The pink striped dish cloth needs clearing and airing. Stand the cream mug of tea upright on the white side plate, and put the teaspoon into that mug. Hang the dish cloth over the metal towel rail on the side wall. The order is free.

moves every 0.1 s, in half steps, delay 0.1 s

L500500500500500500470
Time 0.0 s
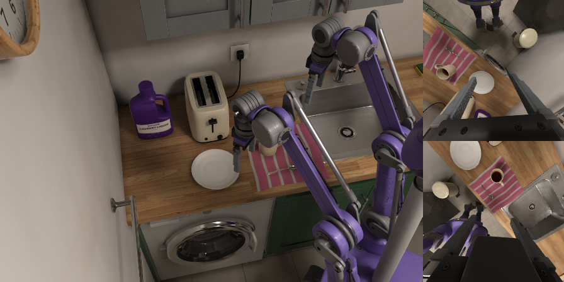C552 R575742481500600500556500583080e624737422 L516759427500600500444500417080e570740356

R508500500 L504504506500506500500
R520500502 L510512516500514500500
R544500503 L521522532500530500500
R568500502 L533536551500546500500
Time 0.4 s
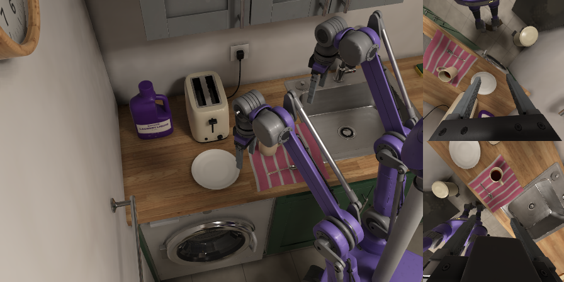C552 R578742482500600500556500583080e625737421 L517761429500600500438500422052e570740356

R582500504 L544548567500560500500
R586500504 L552556579500572500500
R570500502 L554558585500578500500
R548500501 L554560585500580500500
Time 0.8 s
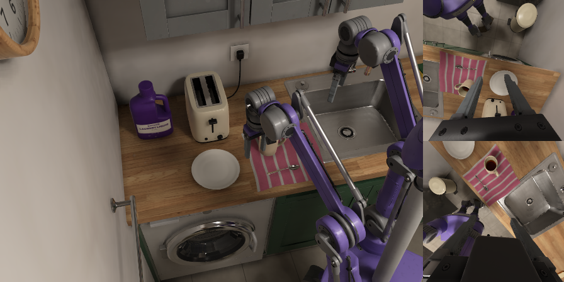C552 R596742482499600500556500583080e631735412 L527772445500600500408500460050e572740358

R524500501 L554562587500580498500
R508500502 L554560587500580498500
L554560585502580500500
R500500500 L554560585502580500500
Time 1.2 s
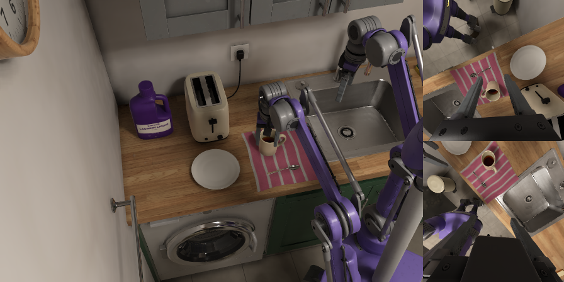C552 R601742482500600500556500583080e632735409 L539785463500600499402500520050e572743368

L556560585500580500500
L556560585500580500500
L554562587502578498500
L554560587502578498500
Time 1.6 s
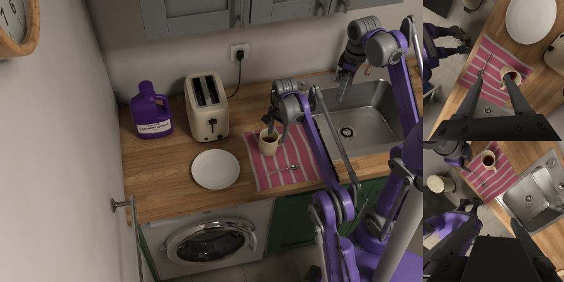C552 R601742482500600500556500583080e632735409 L552799482500600500431500572050e574750381

L550560579500572500500
L544558571500562500500
L531552557502546500500
L519544540502530500500
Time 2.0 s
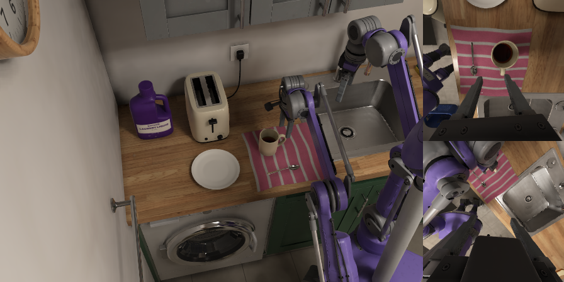C552 R601742482500600500556500583080e632735409 L562812499500600500475500597050e576763396

L509534524500514500500
L502522512500504500500
L500510504
hold
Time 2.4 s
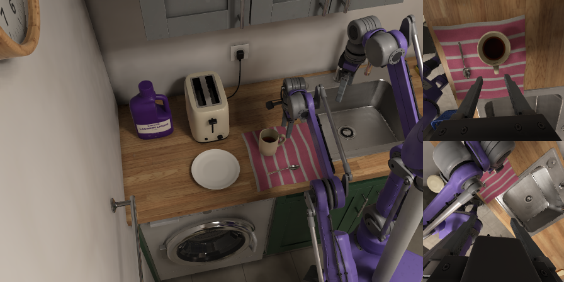C552 R601742482500600500556500583080e632735409 L564818503500600500485500599050e577769402

L500500500
hold
hold
L500506502
L498512504500498500500
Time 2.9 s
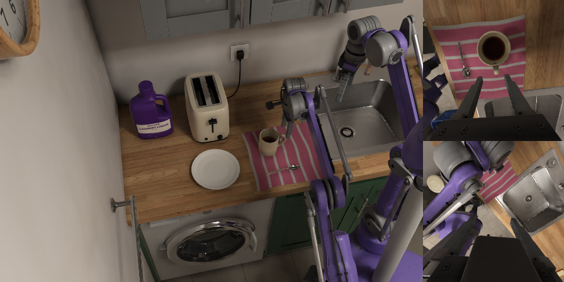C552 R601742482500600500556500583080e632735409 L564818503500600500484500599050e577769402

L496528508500496500500
L496544510500494500500
L498556508
L498562506500498500500
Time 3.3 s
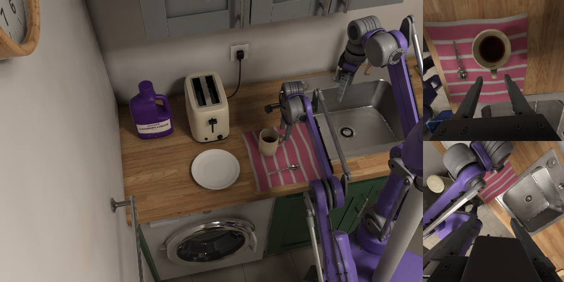C552 R601742482500600500556500583080e632735409 L563826505500600500481500598050e577770402

L498558502500498500500
L500546500
L500530500
L500518500
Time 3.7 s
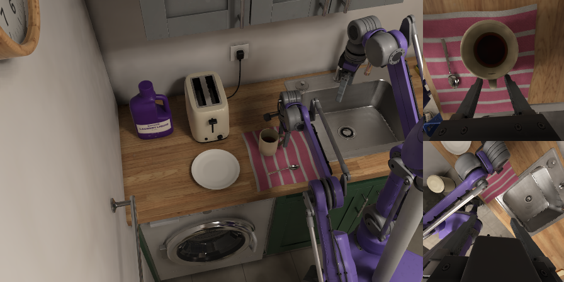C552 R601742482500600500556500583080e632735409 L563837506500600500480500598050e577770402

L500510500
hold
hold
L500500500500500500460
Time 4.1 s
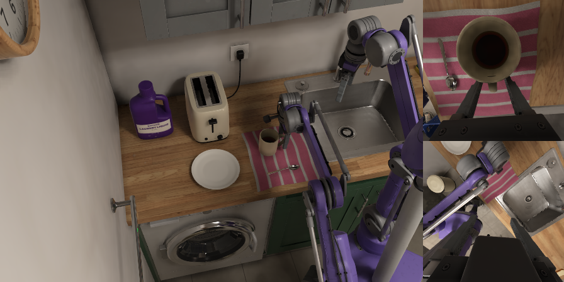C552 R601742482500600500556500583080e632735409 L563839506500600500480500598050e576771402

L500500500500500500460
L500500500500500500460
L500500500500500500465
hold
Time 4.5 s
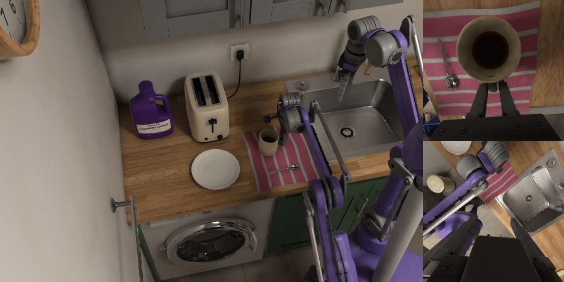C552 R601742482500600500556500583080e632735409 L563839506500600500480500598014e576771402

hold
hold
hold
L500490500
L500480500
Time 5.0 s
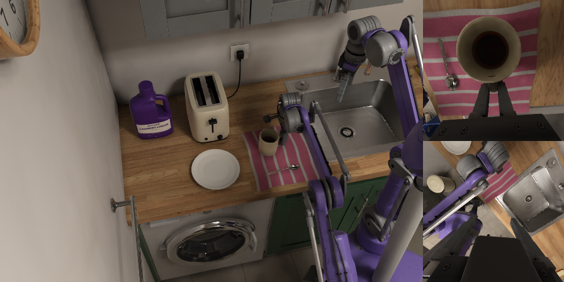C552 R601742482500600500556500583080e632735409 L563839506500600500480500598014e576771402

L498470500
L500464500
L500466500
L500474498
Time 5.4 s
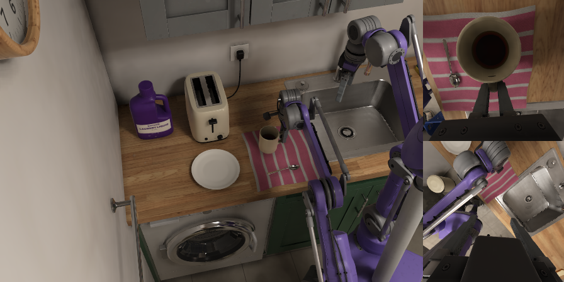C552 R601742482500600500556500583080e632735409 L563834506501600500480500598014e576771402

L500484498
hold
hold
hold
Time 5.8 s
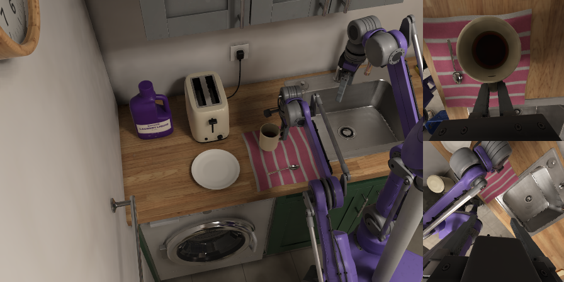C552 R601742482500600500556500583080e632735409 L563831506500600500480500598014e577771402

L492498496
L484498492
L470496485
L458496479
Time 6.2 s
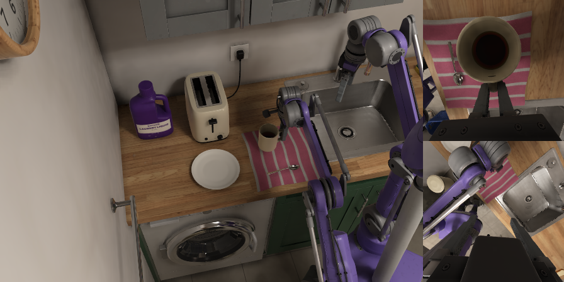C552 R601742482500600500556500583080e632735409 L562831505500600500480500598014e576770402

L441498471
L427498466
L417496460
L409496458
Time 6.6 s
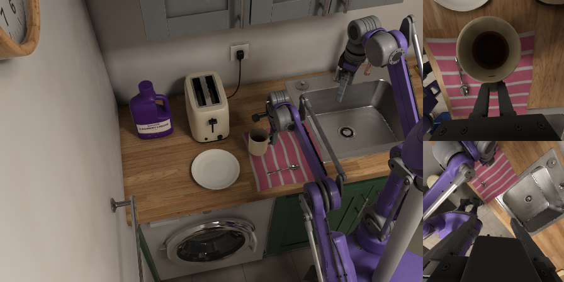C552 R601742482500600500556500583080e632735409 L549831499501600500480500598014e571766397

L407496456
L409496456
L411496456
L413498458
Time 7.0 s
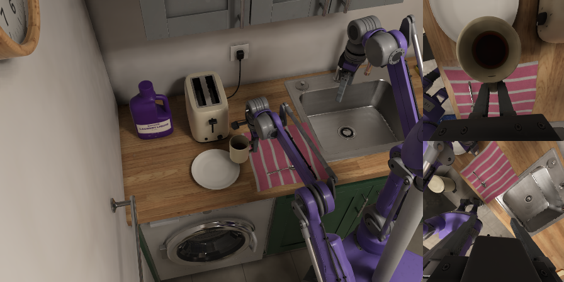C552 R601742482500600500556500583080e632735409 L529830490501600500480500598014e564763392

L425502464
L437504469
L453504477498500504500
L466502485
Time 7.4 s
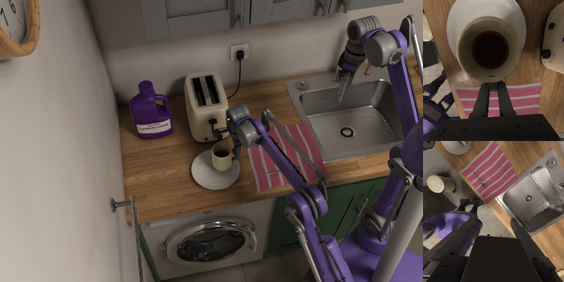C552 R600742482500600500556500583080e632735409 L512831482501600500480500598014e558763389

L480502490
L492504496
hold
hold
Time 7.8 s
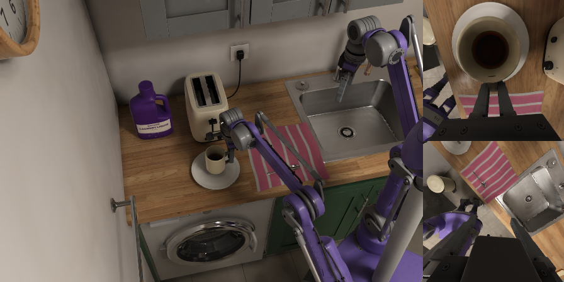C552 R600742482500600500556500583080e632735409 L507833480500600500480500598014e557763388

hold
L500500500
L500502500
L500508498
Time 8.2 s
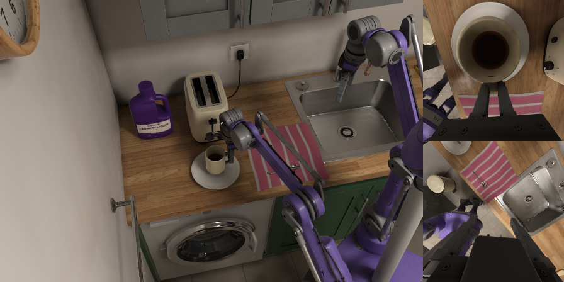C552 R601742482500600500556500583080e632735409 L507833480500600500480500598014e557763389

L500514498
L500516500
L500514500
L500508500
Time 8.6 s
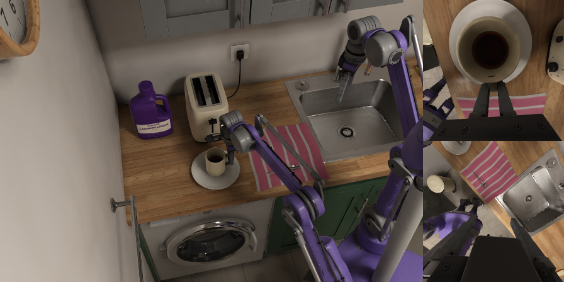C552 R601742482500600500556500583080e632735409 L507836480500600500480500598014e557763389

L500504500
L500502500
hold
hold
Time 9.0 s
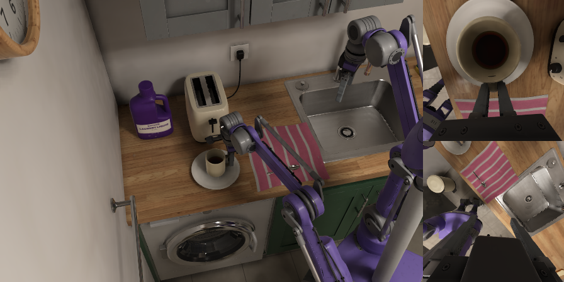C552 R601742482500600500556500583080e632735409 L507838480500600500480500598014e556763389

L500500500500500498521
hold
hold
hold
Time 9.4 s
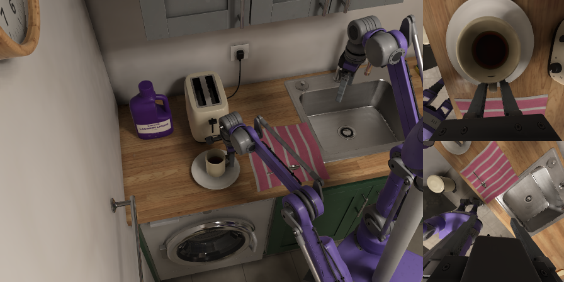C552 R601742482500600500556500583080e632735409 L507838480501600500480500598032e556764389

hold
hold
L506496502
L518488504
L536480505
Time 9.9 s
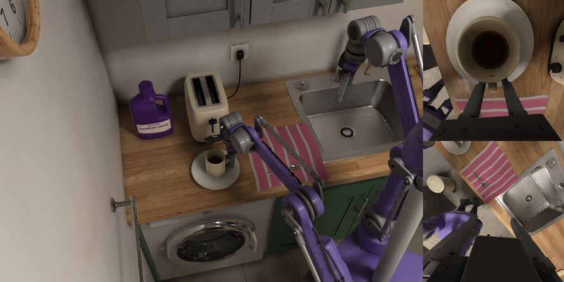C552 R601742482500600500556500583080e632735409 L508838480500600500480500598035e556764389

L552474505500500500489
L572474500
L590478492500498500500
L604488484
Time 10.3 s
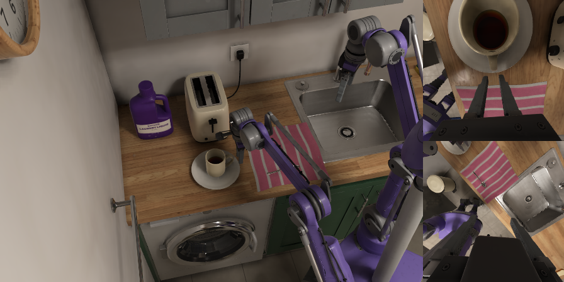C552 R601742482500600500556500583080e632735409 L519833481500600500480500598024e562759386

L612496477500498500500
L605504476500496500500
L593512476
L570518482
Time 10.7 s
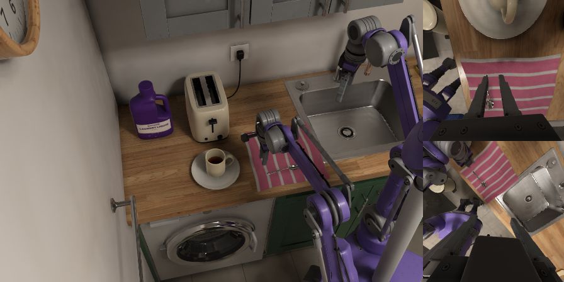C552 R601742482500600500556500583080e632735409 L542832476500600500478500598024e571749378

L544520489
L522518496
L508514500
hold
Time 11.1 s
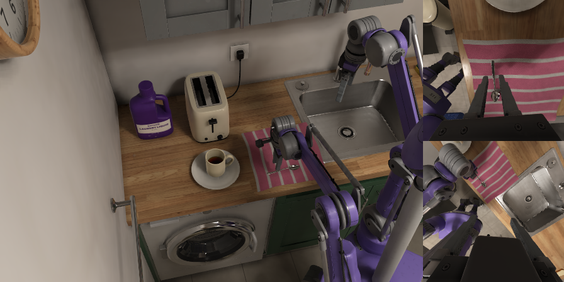C552 R601742482500600500556500583080e632735409 L553836473500600500478500597024e574747375

L498502500
hold
hold
L500508500
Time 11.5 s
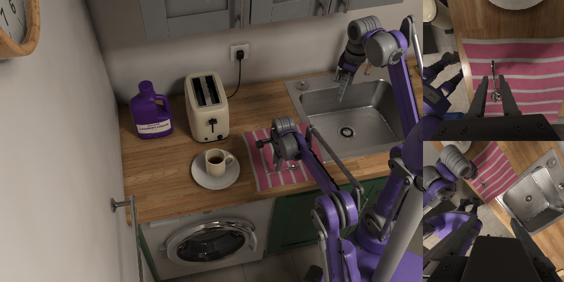C552 R601742482500600500556500583080e632735409 L553836473500600500478500598024e574747375

L498516502
L496526502500502500500
L496534502500504500500
L496536500
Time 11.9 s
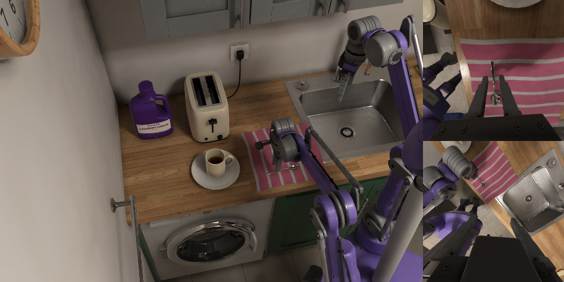C552 R601742482500600500556500583080e632735409 L553840473500600500478500598024e574748377

L496530500500502500500
L498520500
L500512500500500500476
L500504500500502500500
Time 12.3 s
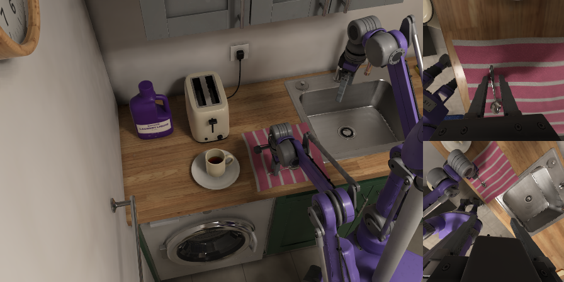C552 R601742482500600500556500583080e632735409 L552846474500600500480500598024e573749379

hold
hold
L500500500500502500500
hold
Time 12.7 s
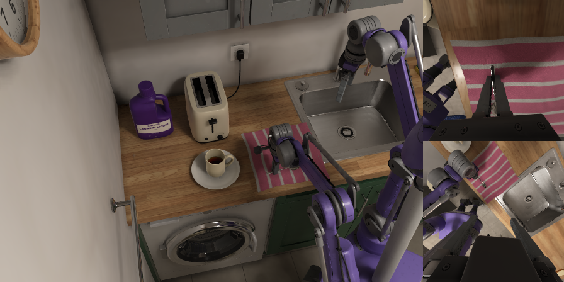C552 R601742482500600500556500583080e632735409 L552847474500600500481500598008e573749379

hold
L500494500
L498484500500500502500
L488468500498500508500
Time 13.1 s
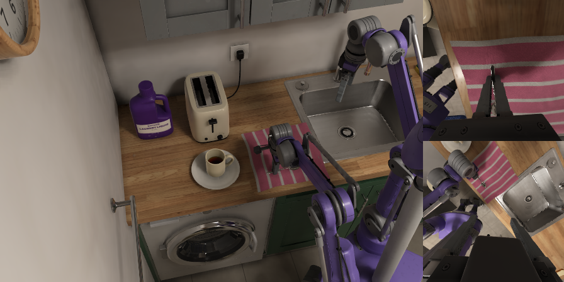C552 R601742482500600500556500583080e632735409 L552846474500600500482500598007e573749379

L476454501498500514500
L456438499495500524500
L438428499493500536500
L424422500491500546500
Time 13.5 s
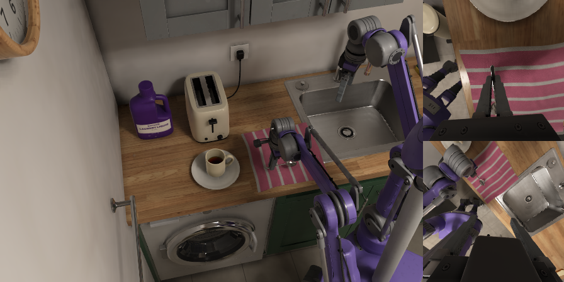C552 R601742482500600500556500583080e632735409 L546837474489599498482500598007e574748377

L416418500491500552500
L414416502491500552500
L414414502489500552500
L414414500489500554500
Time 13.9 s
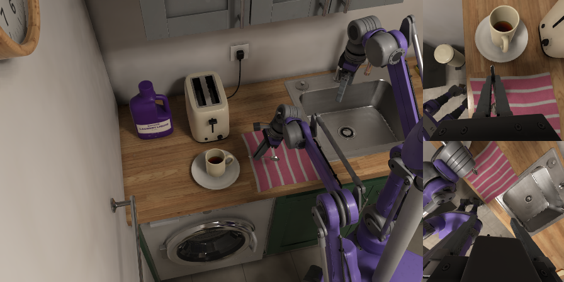C552 R601742482500600500556500583080e632735409 L529819474455589492482500598007e575748378

L414416500489500554500
L414426502491500550500
L412438502491500544500
L408456502493500538500
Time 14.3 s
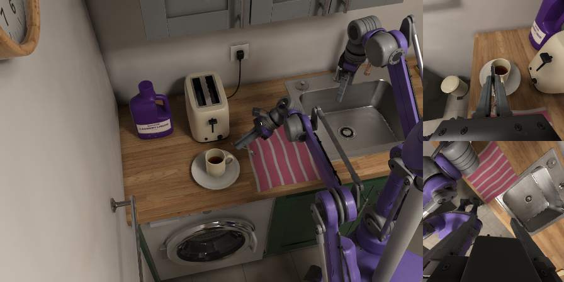C552 R601742482500600500556500583080e632735409 L510801474425564486482500598007e575750381

L408472502495500534500
L418484502495500528500
L430490502495500524500
L450494501496500516500
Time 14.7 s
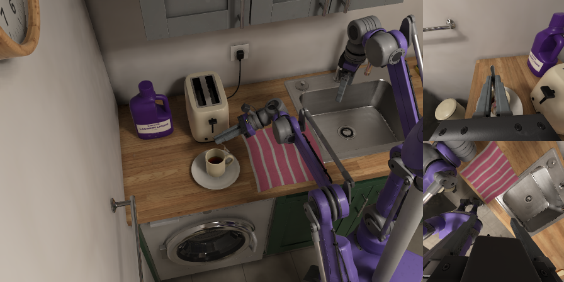C552 R601742482500600500556500583080e632735409 L491793475411542483481500598007e571754385

L470496501498500510500
L486498500
hold
hold
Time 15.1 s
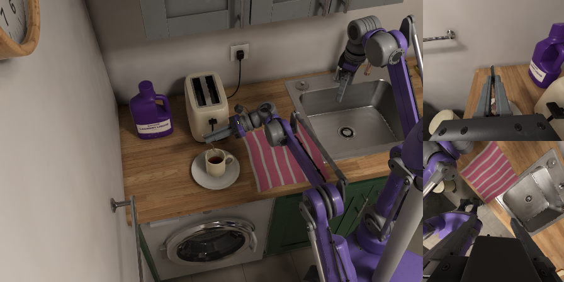C552 R601742482500600500556500583080e632735409 L483792475408534482481500598007e569756387

hold
L500512500
L502526500
L504546502
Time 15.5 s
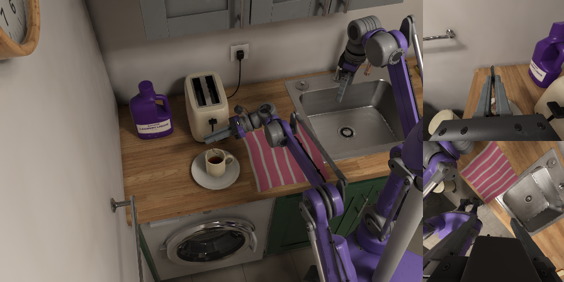C552 R601742482500600500556500583080e632735409 L483794475408534482481500598007e569756387

L506564502
L508576502
L508580502
L508568502
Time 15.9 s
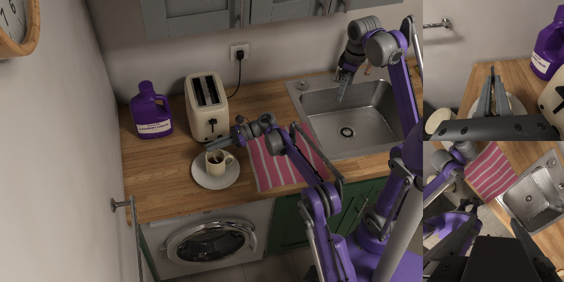C552 R601742482500600500556500583080e632735409 L484809475407534482481500598007e569759390

L506552502
L504532500
L502516500
L502506500
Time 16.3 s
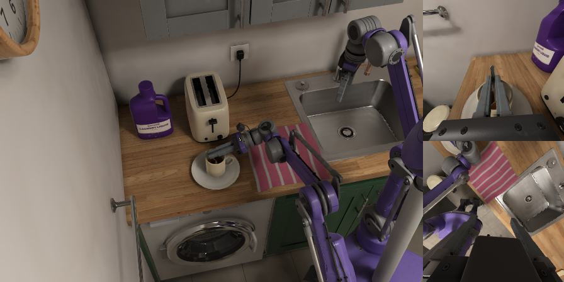C552 R601742482500600500556500583080e632735409 L486818476408534482481500598007e568762393

L500502500
hold
hold
L500500500500500500518
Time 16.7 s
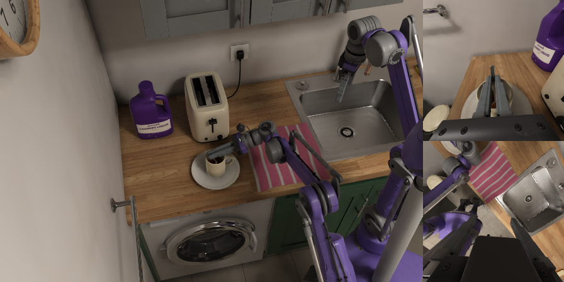C552 R601742482500600500556500583080e632735409 L486819476408534482481500598007e568762393

hold
hold
hold
hold
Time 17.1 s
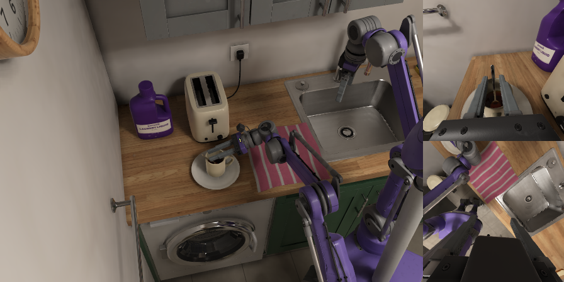C552 R601742482500600500556500583080e632735409 L486819476408534482481500598025e568762393

hold
L508492502
L518482504
L534470507
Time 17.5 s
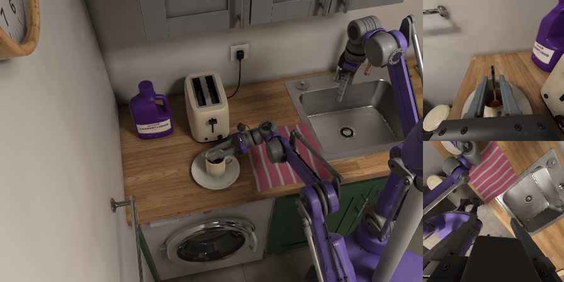C552 R601742482500600500556500583080e632735409 L487818476408534482481500598025e568762393

L548462511502500496540
L560468515504502484540
L566486516505502472540
L566512520507500456538
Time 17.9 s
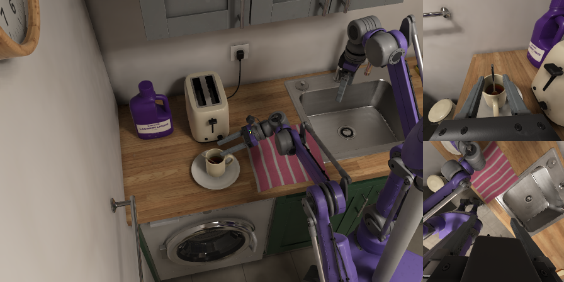C552 R601742482500600500556500583080e632735409 L498811478411542484482500598049e572758391

L567534524511500444500
L567546524513502436500
L567550524512502432500
L569550524512502430500
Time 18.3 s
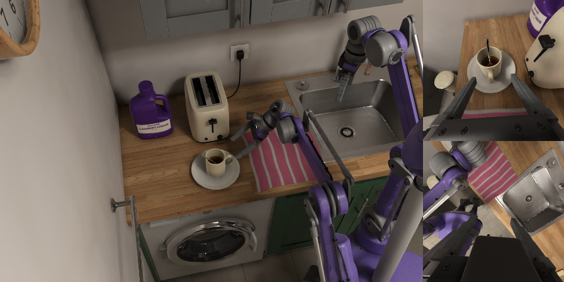C552 R601742482500600500556500583080e632735409 L513819483437577489483500598080e573757389

L571550526512502432500
L567548524513502436500
L559546523511500442500
L544540517509500456500
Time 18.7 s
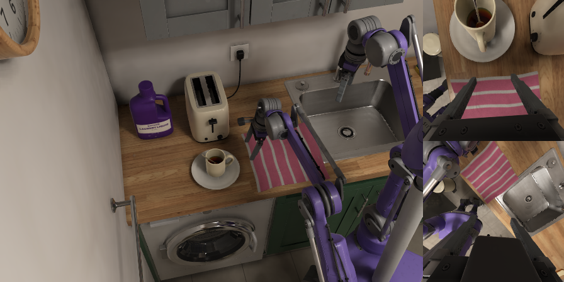C552 R601742482500600500556500583080e632735409 L528829489480598497484500599080e569759390

L530536511505500470500
L516528506502502484500
L504518502
L500510500500500498500
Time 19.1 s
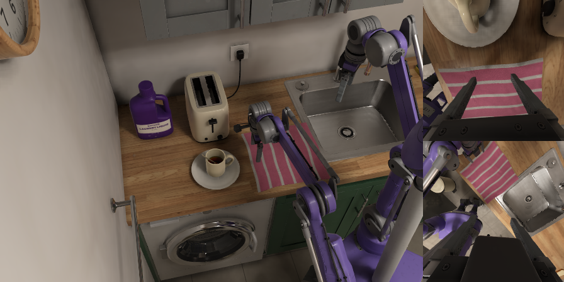C552 R601742482500600500556500583080e632735409 L533836491499600500484500599080e566762392

hold
hold
hold
L500506498
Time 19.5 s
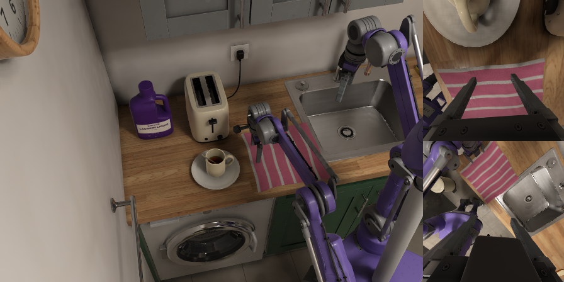C552 R601742482500600500556500583080e632735409 L533837491500600500484500599080e566763392

L500516496
L500528494
L500536492
L500536494
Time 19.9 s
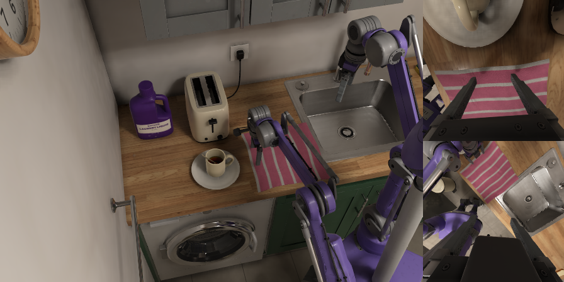C552 R601742482500600500556500583080e632735409 L533841490500600500484500599080e566762392

L500532496
L500522498
L500512498
hold
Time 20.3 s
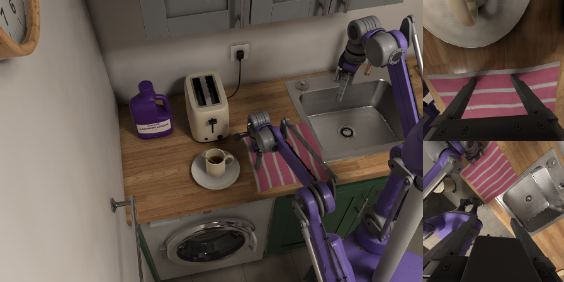C552 R601742482500600500556500583080e632735409 L533847489500600500484500599080e565763392

L498504500500500500490
L498504500500498500490
L500504500500498500490
L500504500500498500490
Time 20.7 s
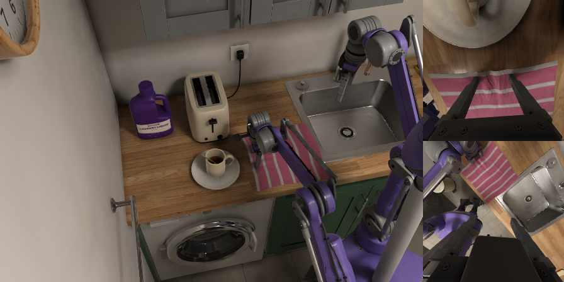C552 R601742482500600500556500583080e632735409 L533847489500600500484500599067e565762392

L500504502500498500490
L500504502500498500490
L500504500500498500490
L500504500500498500490
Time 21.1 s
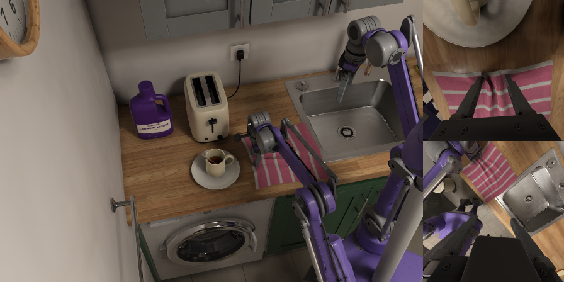C552 R601742482500600500556500583080e632735409 L533847489500600500482500598047e565762392

L500504500500498500490
L500504502500498500490
L498504502500498500490
L498504502500498500490
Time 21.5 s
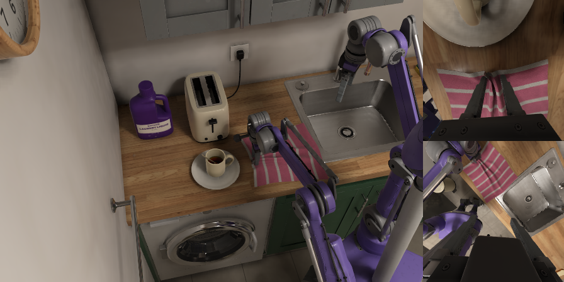C552 R601742482500600500556500583080e632735409 L533847489500600500481500598028e565762392

L500504500500498500490
L500504500500500500490
L500504500500500500491
L500504500500500498494
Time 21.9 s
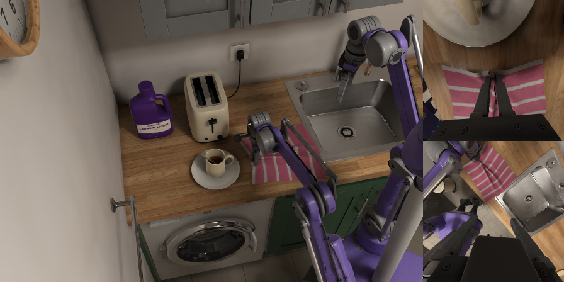C552 R601742482500600500556500583080e632735409 L533847489500600500480500598008e565762392

hold
L500504502500500500500
hold
hold
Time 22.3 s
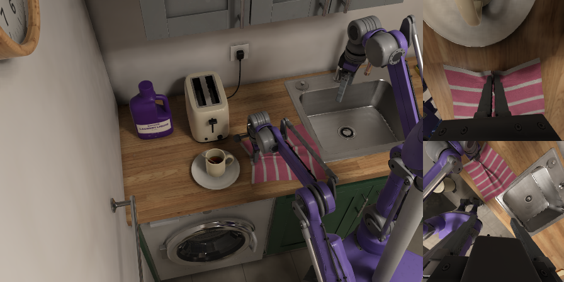C552 R601742482500600500556500583080e632735409 L533847489500600500480500598004e565762392

L500496500
L500482498
L498456492498500504500
L498430480498500508500
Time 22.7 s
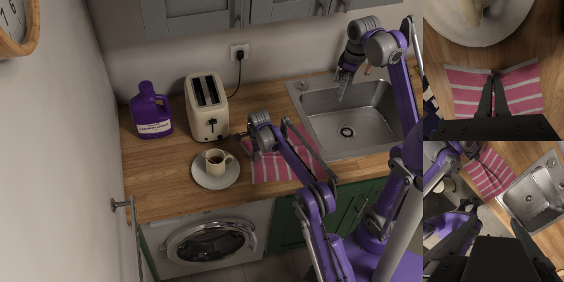C552 R601742482500600500556500583080e632735409 L533844488500600500480500598004e565762392

L499408466498500514500
L497390454496500520500
L495380446495500522500
L495378440495500524500
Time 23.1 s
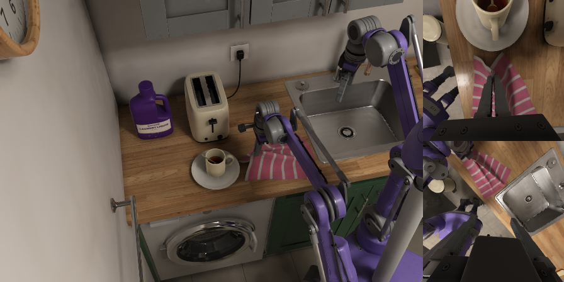C552 R601742482500600500556500583080e632735409 L532823480488599498480500598004e569754384

L495376438495500526500
L491376436495500526500
L485378436493500526500
L475380435493500526500
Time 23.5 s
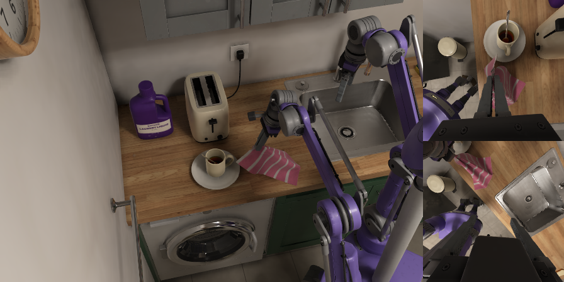C552 R601742482500600500556500583080e632735409 L531795467469595494480500598004e574745371

L462384433495500526500
L452388431495500526500
L446390429495500526500
L442392427495500526500
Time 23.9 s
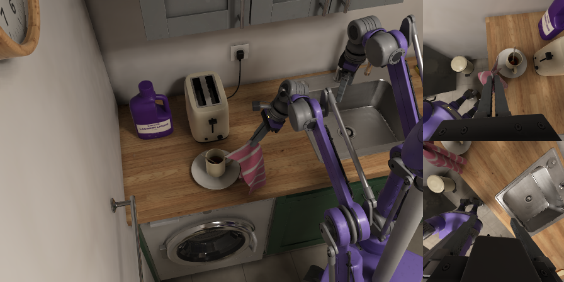C552 R601742482500600500556500583080e632735409 L522770452451587491480500598004e577740362

L442392427493500526500
L442390429493500526500
L442390429495500526500
L442392429495500526500
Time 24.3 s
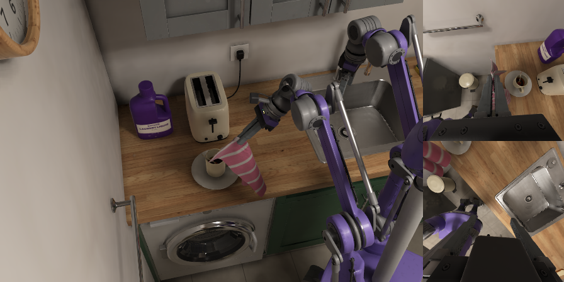C552 R601742482500600500556500583080e632735409 L509746436436576487481500598004e577739357

L438396427495500526500
L430404426495500528500
L418418424493500530500
L410430422493500530500
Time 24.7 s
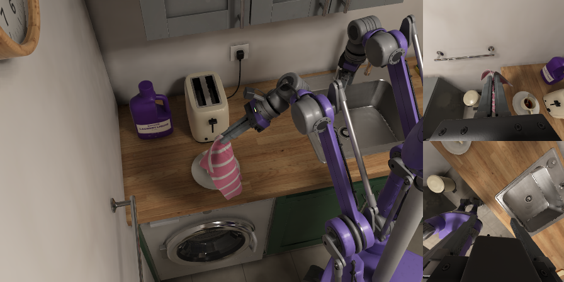C552 R601742482500600500556500583080e632735409 L495724420422561485481500598004e576738355

L402440420493500530500
L396446418493500532500
L394450416495500532500
L394452418495500532500
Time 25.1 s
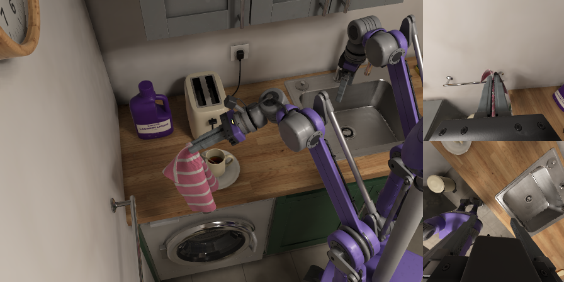C552 R601742482500600500556500583080e632735409 L473711402411542482481500598004e577737347

L394458424493500530500
L394466432493500528500
L393480442495500528500
L393492452497500526500
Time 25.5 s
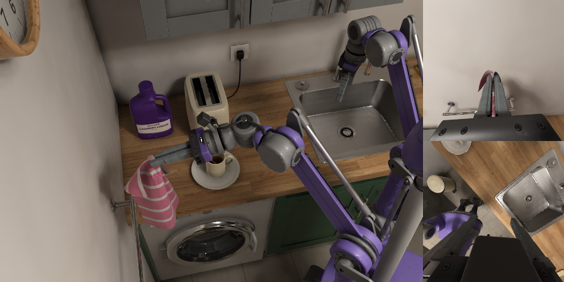C552 R601742482500600500556500583080e632735409 L450702386404521481481500598004e577736343

L393502460497500524500
L395508466497500522500
L409516472496500518500
L427526478496500514500
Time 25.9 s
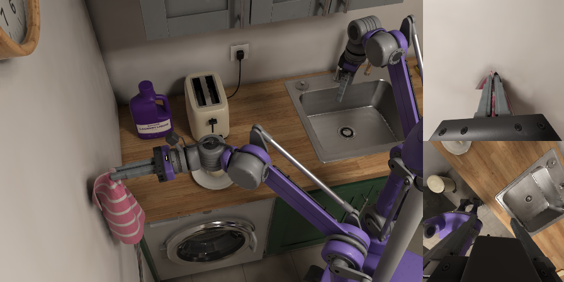C552 R601742482500600500556500583080e632735409 L428702378402504481481500598004e572737345

L452546487
L474564493500500500500
L490580496502500492500
L498594498504500486500
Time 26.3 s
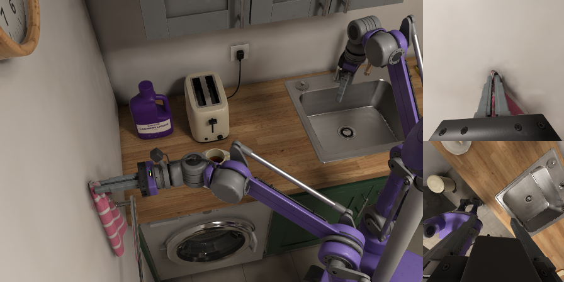C552 R601742482500600500556500583080e632735409 L419713375402500481481500598004e569738345

L500602500504500484500
L500604500504500484500
L500594502504500484500
L500580500504500486500
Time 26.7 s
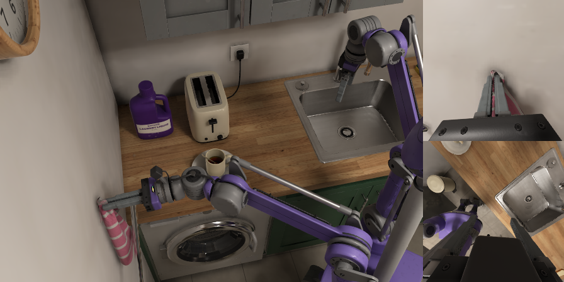C552 R601742482500600500556500583080e632735409 L419733375402509481481500598004e573737343

L500556500502500490500
L500534500
L500516500500500496500
L500506500
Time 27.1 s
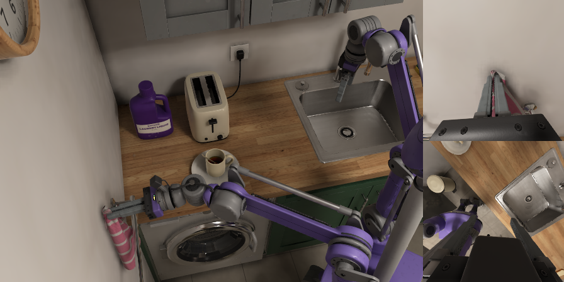C552 R601742482500600500556500583080e632735409 L419746375403516481481500598004e574737343

hold
hold
hold
hold
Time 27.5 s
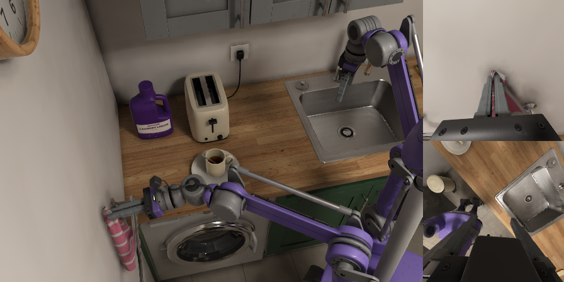C552 R601742482500600500556500583080e632735409 L419746375403517481481500598004e573737343

hold
hold
hold
hold
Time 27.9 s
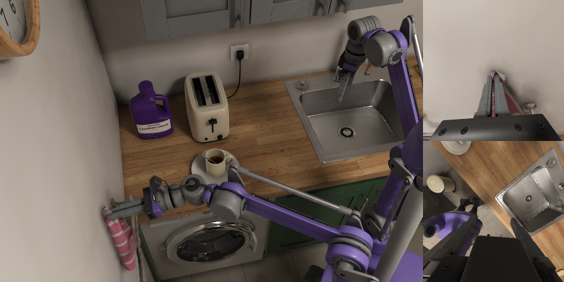C552 R601742482500600500556500583080e632735409 L419746375403517481481500598004e573737343

hold
hold
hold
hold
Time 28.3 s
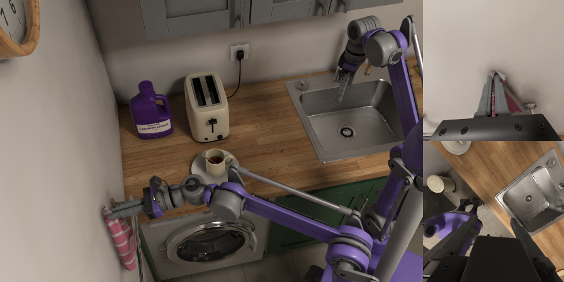C552 R601742482500600500556500583080e632735409 L419746375403517481481500598004e573737343

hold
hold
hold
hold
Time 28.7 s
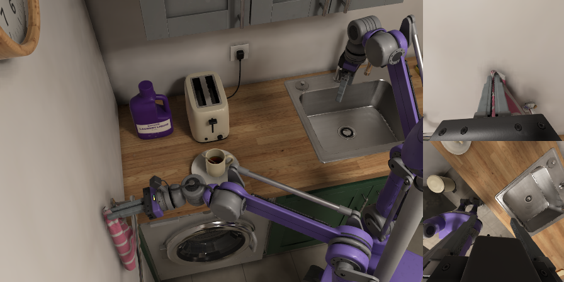C552 R601742482500600500556500583080e632735409 L419746375403517481481500598004e573737343

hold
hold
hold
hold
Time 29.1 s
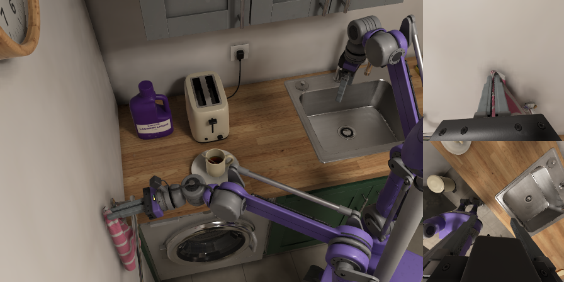C552 R601742482500600500556500583080e632735409 L419746375403517481481500598004e573737343

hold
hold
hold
L510504502502498498500
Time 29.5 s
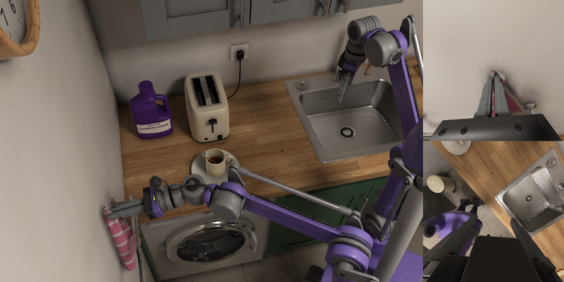C552 R601742482500600500556500583080e632735409 L419746375403517481481500598004e573737343

L520512506502496492500
L538522509504492486500
L554530511506488480500
L566542514507486476500
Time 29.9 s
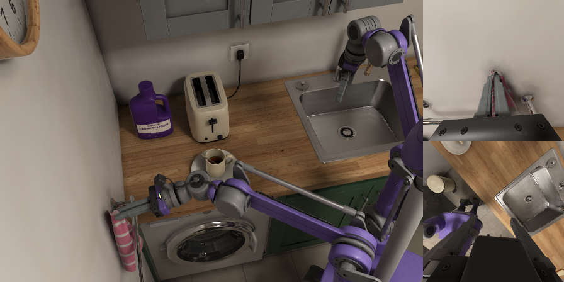C552 R601742482500600500556500583080e632735409 L425750377406525477477500597004e575736343

L572552514507484472500
L568560512507486472500
L558568513509488474500
L546578509509490476500
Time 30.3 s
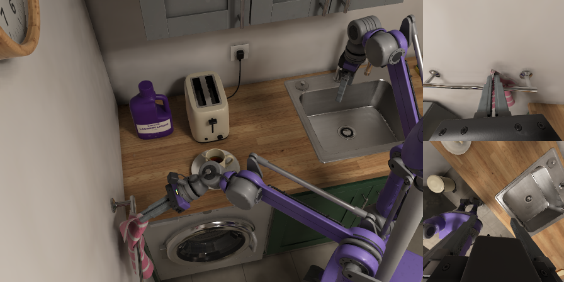C552 R601742482500600500556500583080e632735409 L440762379416544470467500594004e579735341

L536586507507492478500
L522588505508494482500
L510588504508496484500
L502580500506498486500
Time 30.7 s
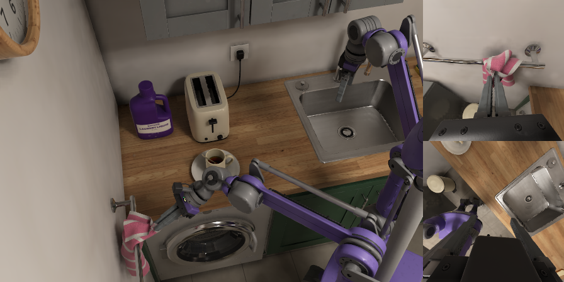C552 R601742482500600500556500583080e632735409 L447780381425558469461500592004e579735341

L496568498504500490500
L494550498504500494500
L496530500502500496500
L500514502
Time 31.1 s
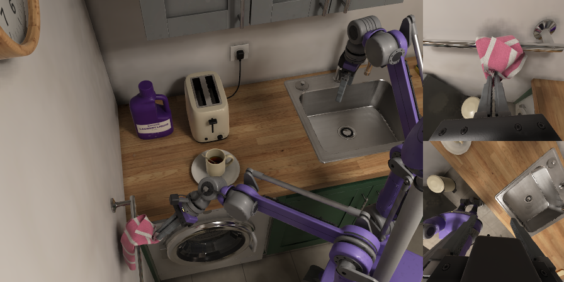C552 R601742482500600500556500583080e632735409 L446794380429563470461500592004e576736343

hold
L500500500
hold
hold
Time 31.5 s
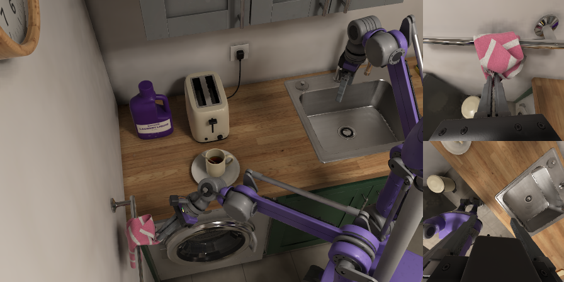C552 R601742482500600500556500583080e632735409 L446795381429564470461500592004e576736343

hold
hold
hold
hold
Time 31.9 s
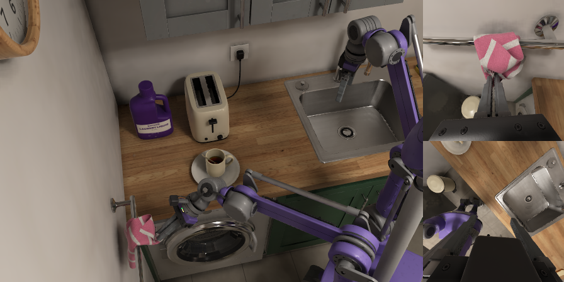C552 R601742482500600500556500583080e632735409 L446795381429564470461500592004e576736343

hold
hold
hold
hold
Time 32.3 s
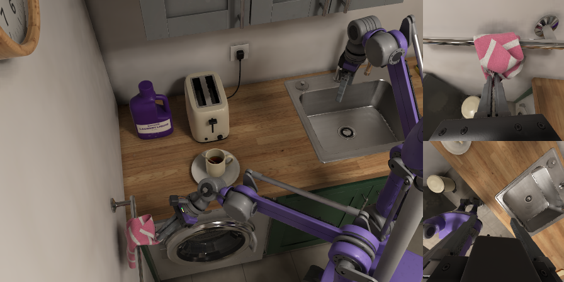C552 R601742482500600500556500583080e632735409 L446795381429564470461500592004e576736343

hold
hold
hold
hold
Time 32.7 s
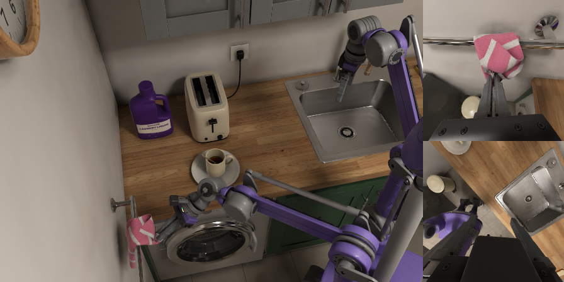C552 R601742482500600500556500583080e632735409 L446795381429564470461500592004e576736343

hold
hold
L500500500500500500536
hold
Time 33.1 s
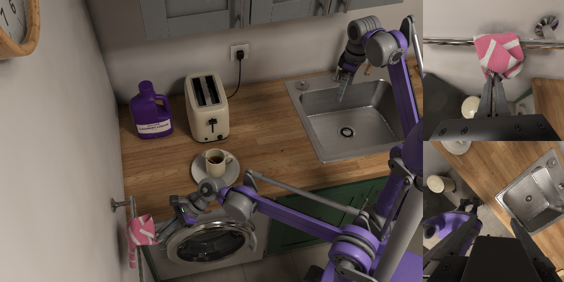C552 R601742482500600500556500583080e632735409 L446795381429564470461500592004e576736343

hold
hold
hold
hold
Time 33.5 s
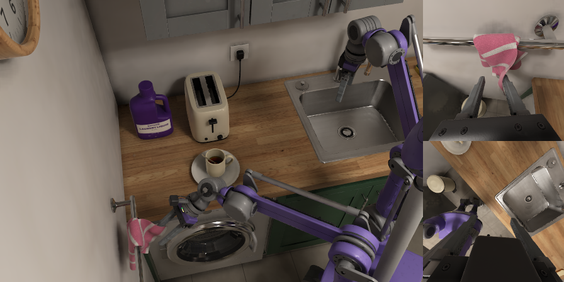C552 R601742482500600500556500583080e632735409 L446795381429564470461500592040e576736343

L504496504500500500540
L508490508
L518482518502500498500
L533472529
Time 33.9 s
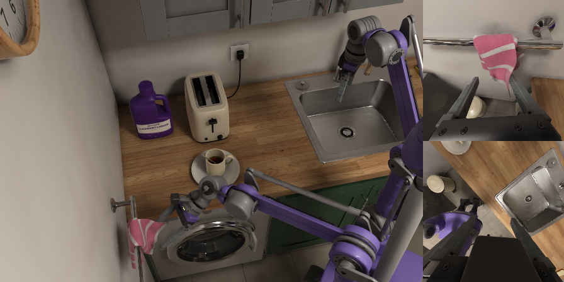C552 R601742482500600500556500583080e632735409 L447794381429564470461500592069e576736343

L545460537500498498500
L551452545500500498500
L551452547502500496500
L547458541
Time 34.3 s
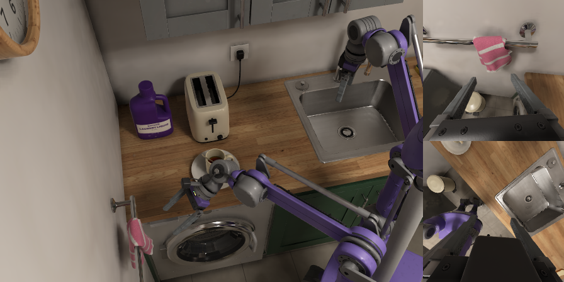C552 R601742482500600500556500583080e632735409 L456785389430565470461500592080e579735341

L535468531
L522478521
L512488512
L504494504
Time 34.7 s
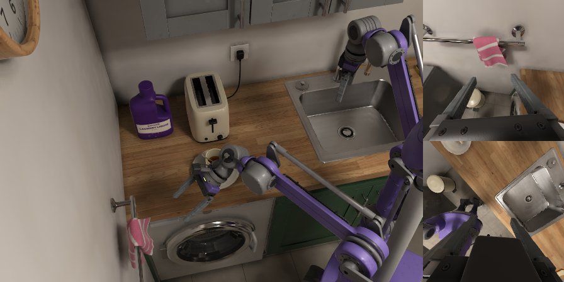C552 R601742482500600500556500583080e632735409 L464778397431566471461500592080e580735341

hold
hold
L500502500
hold
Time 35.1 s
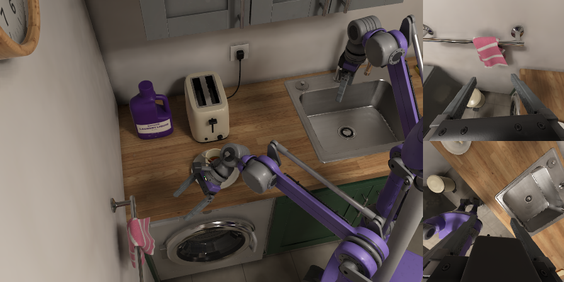C552 R601742482500600500556500583080e632735409 L465777397431566471461500592080e580735341

hold
hold
hold
hold
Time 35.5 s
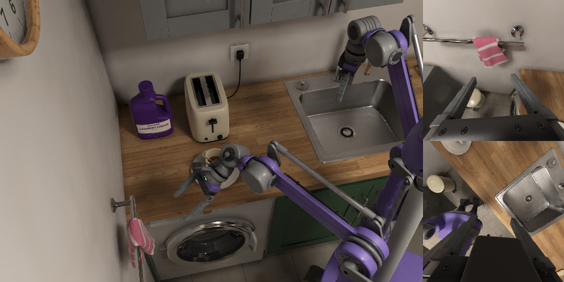C552 R601742482500600500556500583080e632735409 L465778397431566471461500592080e580735341

hold
hold
hold
hold
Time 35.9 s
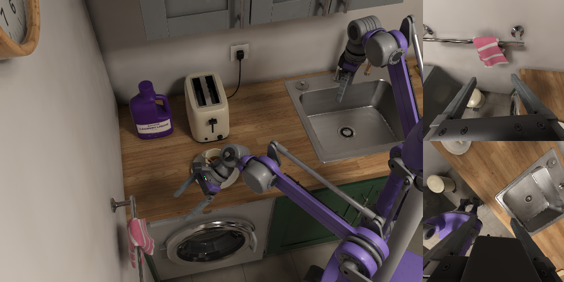C552 R601742482500600500556500583080e632735409 L465778397431566471461500592080e580735341

hold
hold
hold
hold
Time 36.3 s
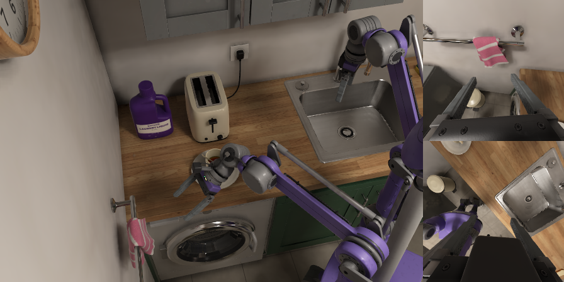C552 R601742482500600500556500583080e632735409 L465778397431566471461500592080e580735341

hold
hold
hold
hold
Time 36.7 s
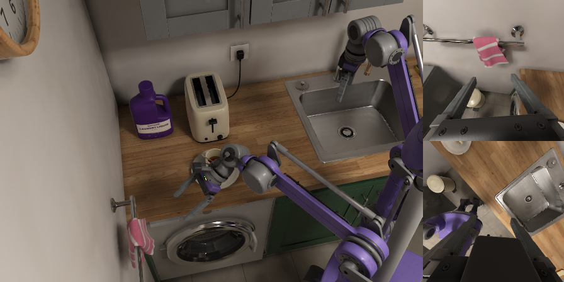C552 R601742482500600500556500583080e632735409 L465778397431566471461500592080e580735341

done
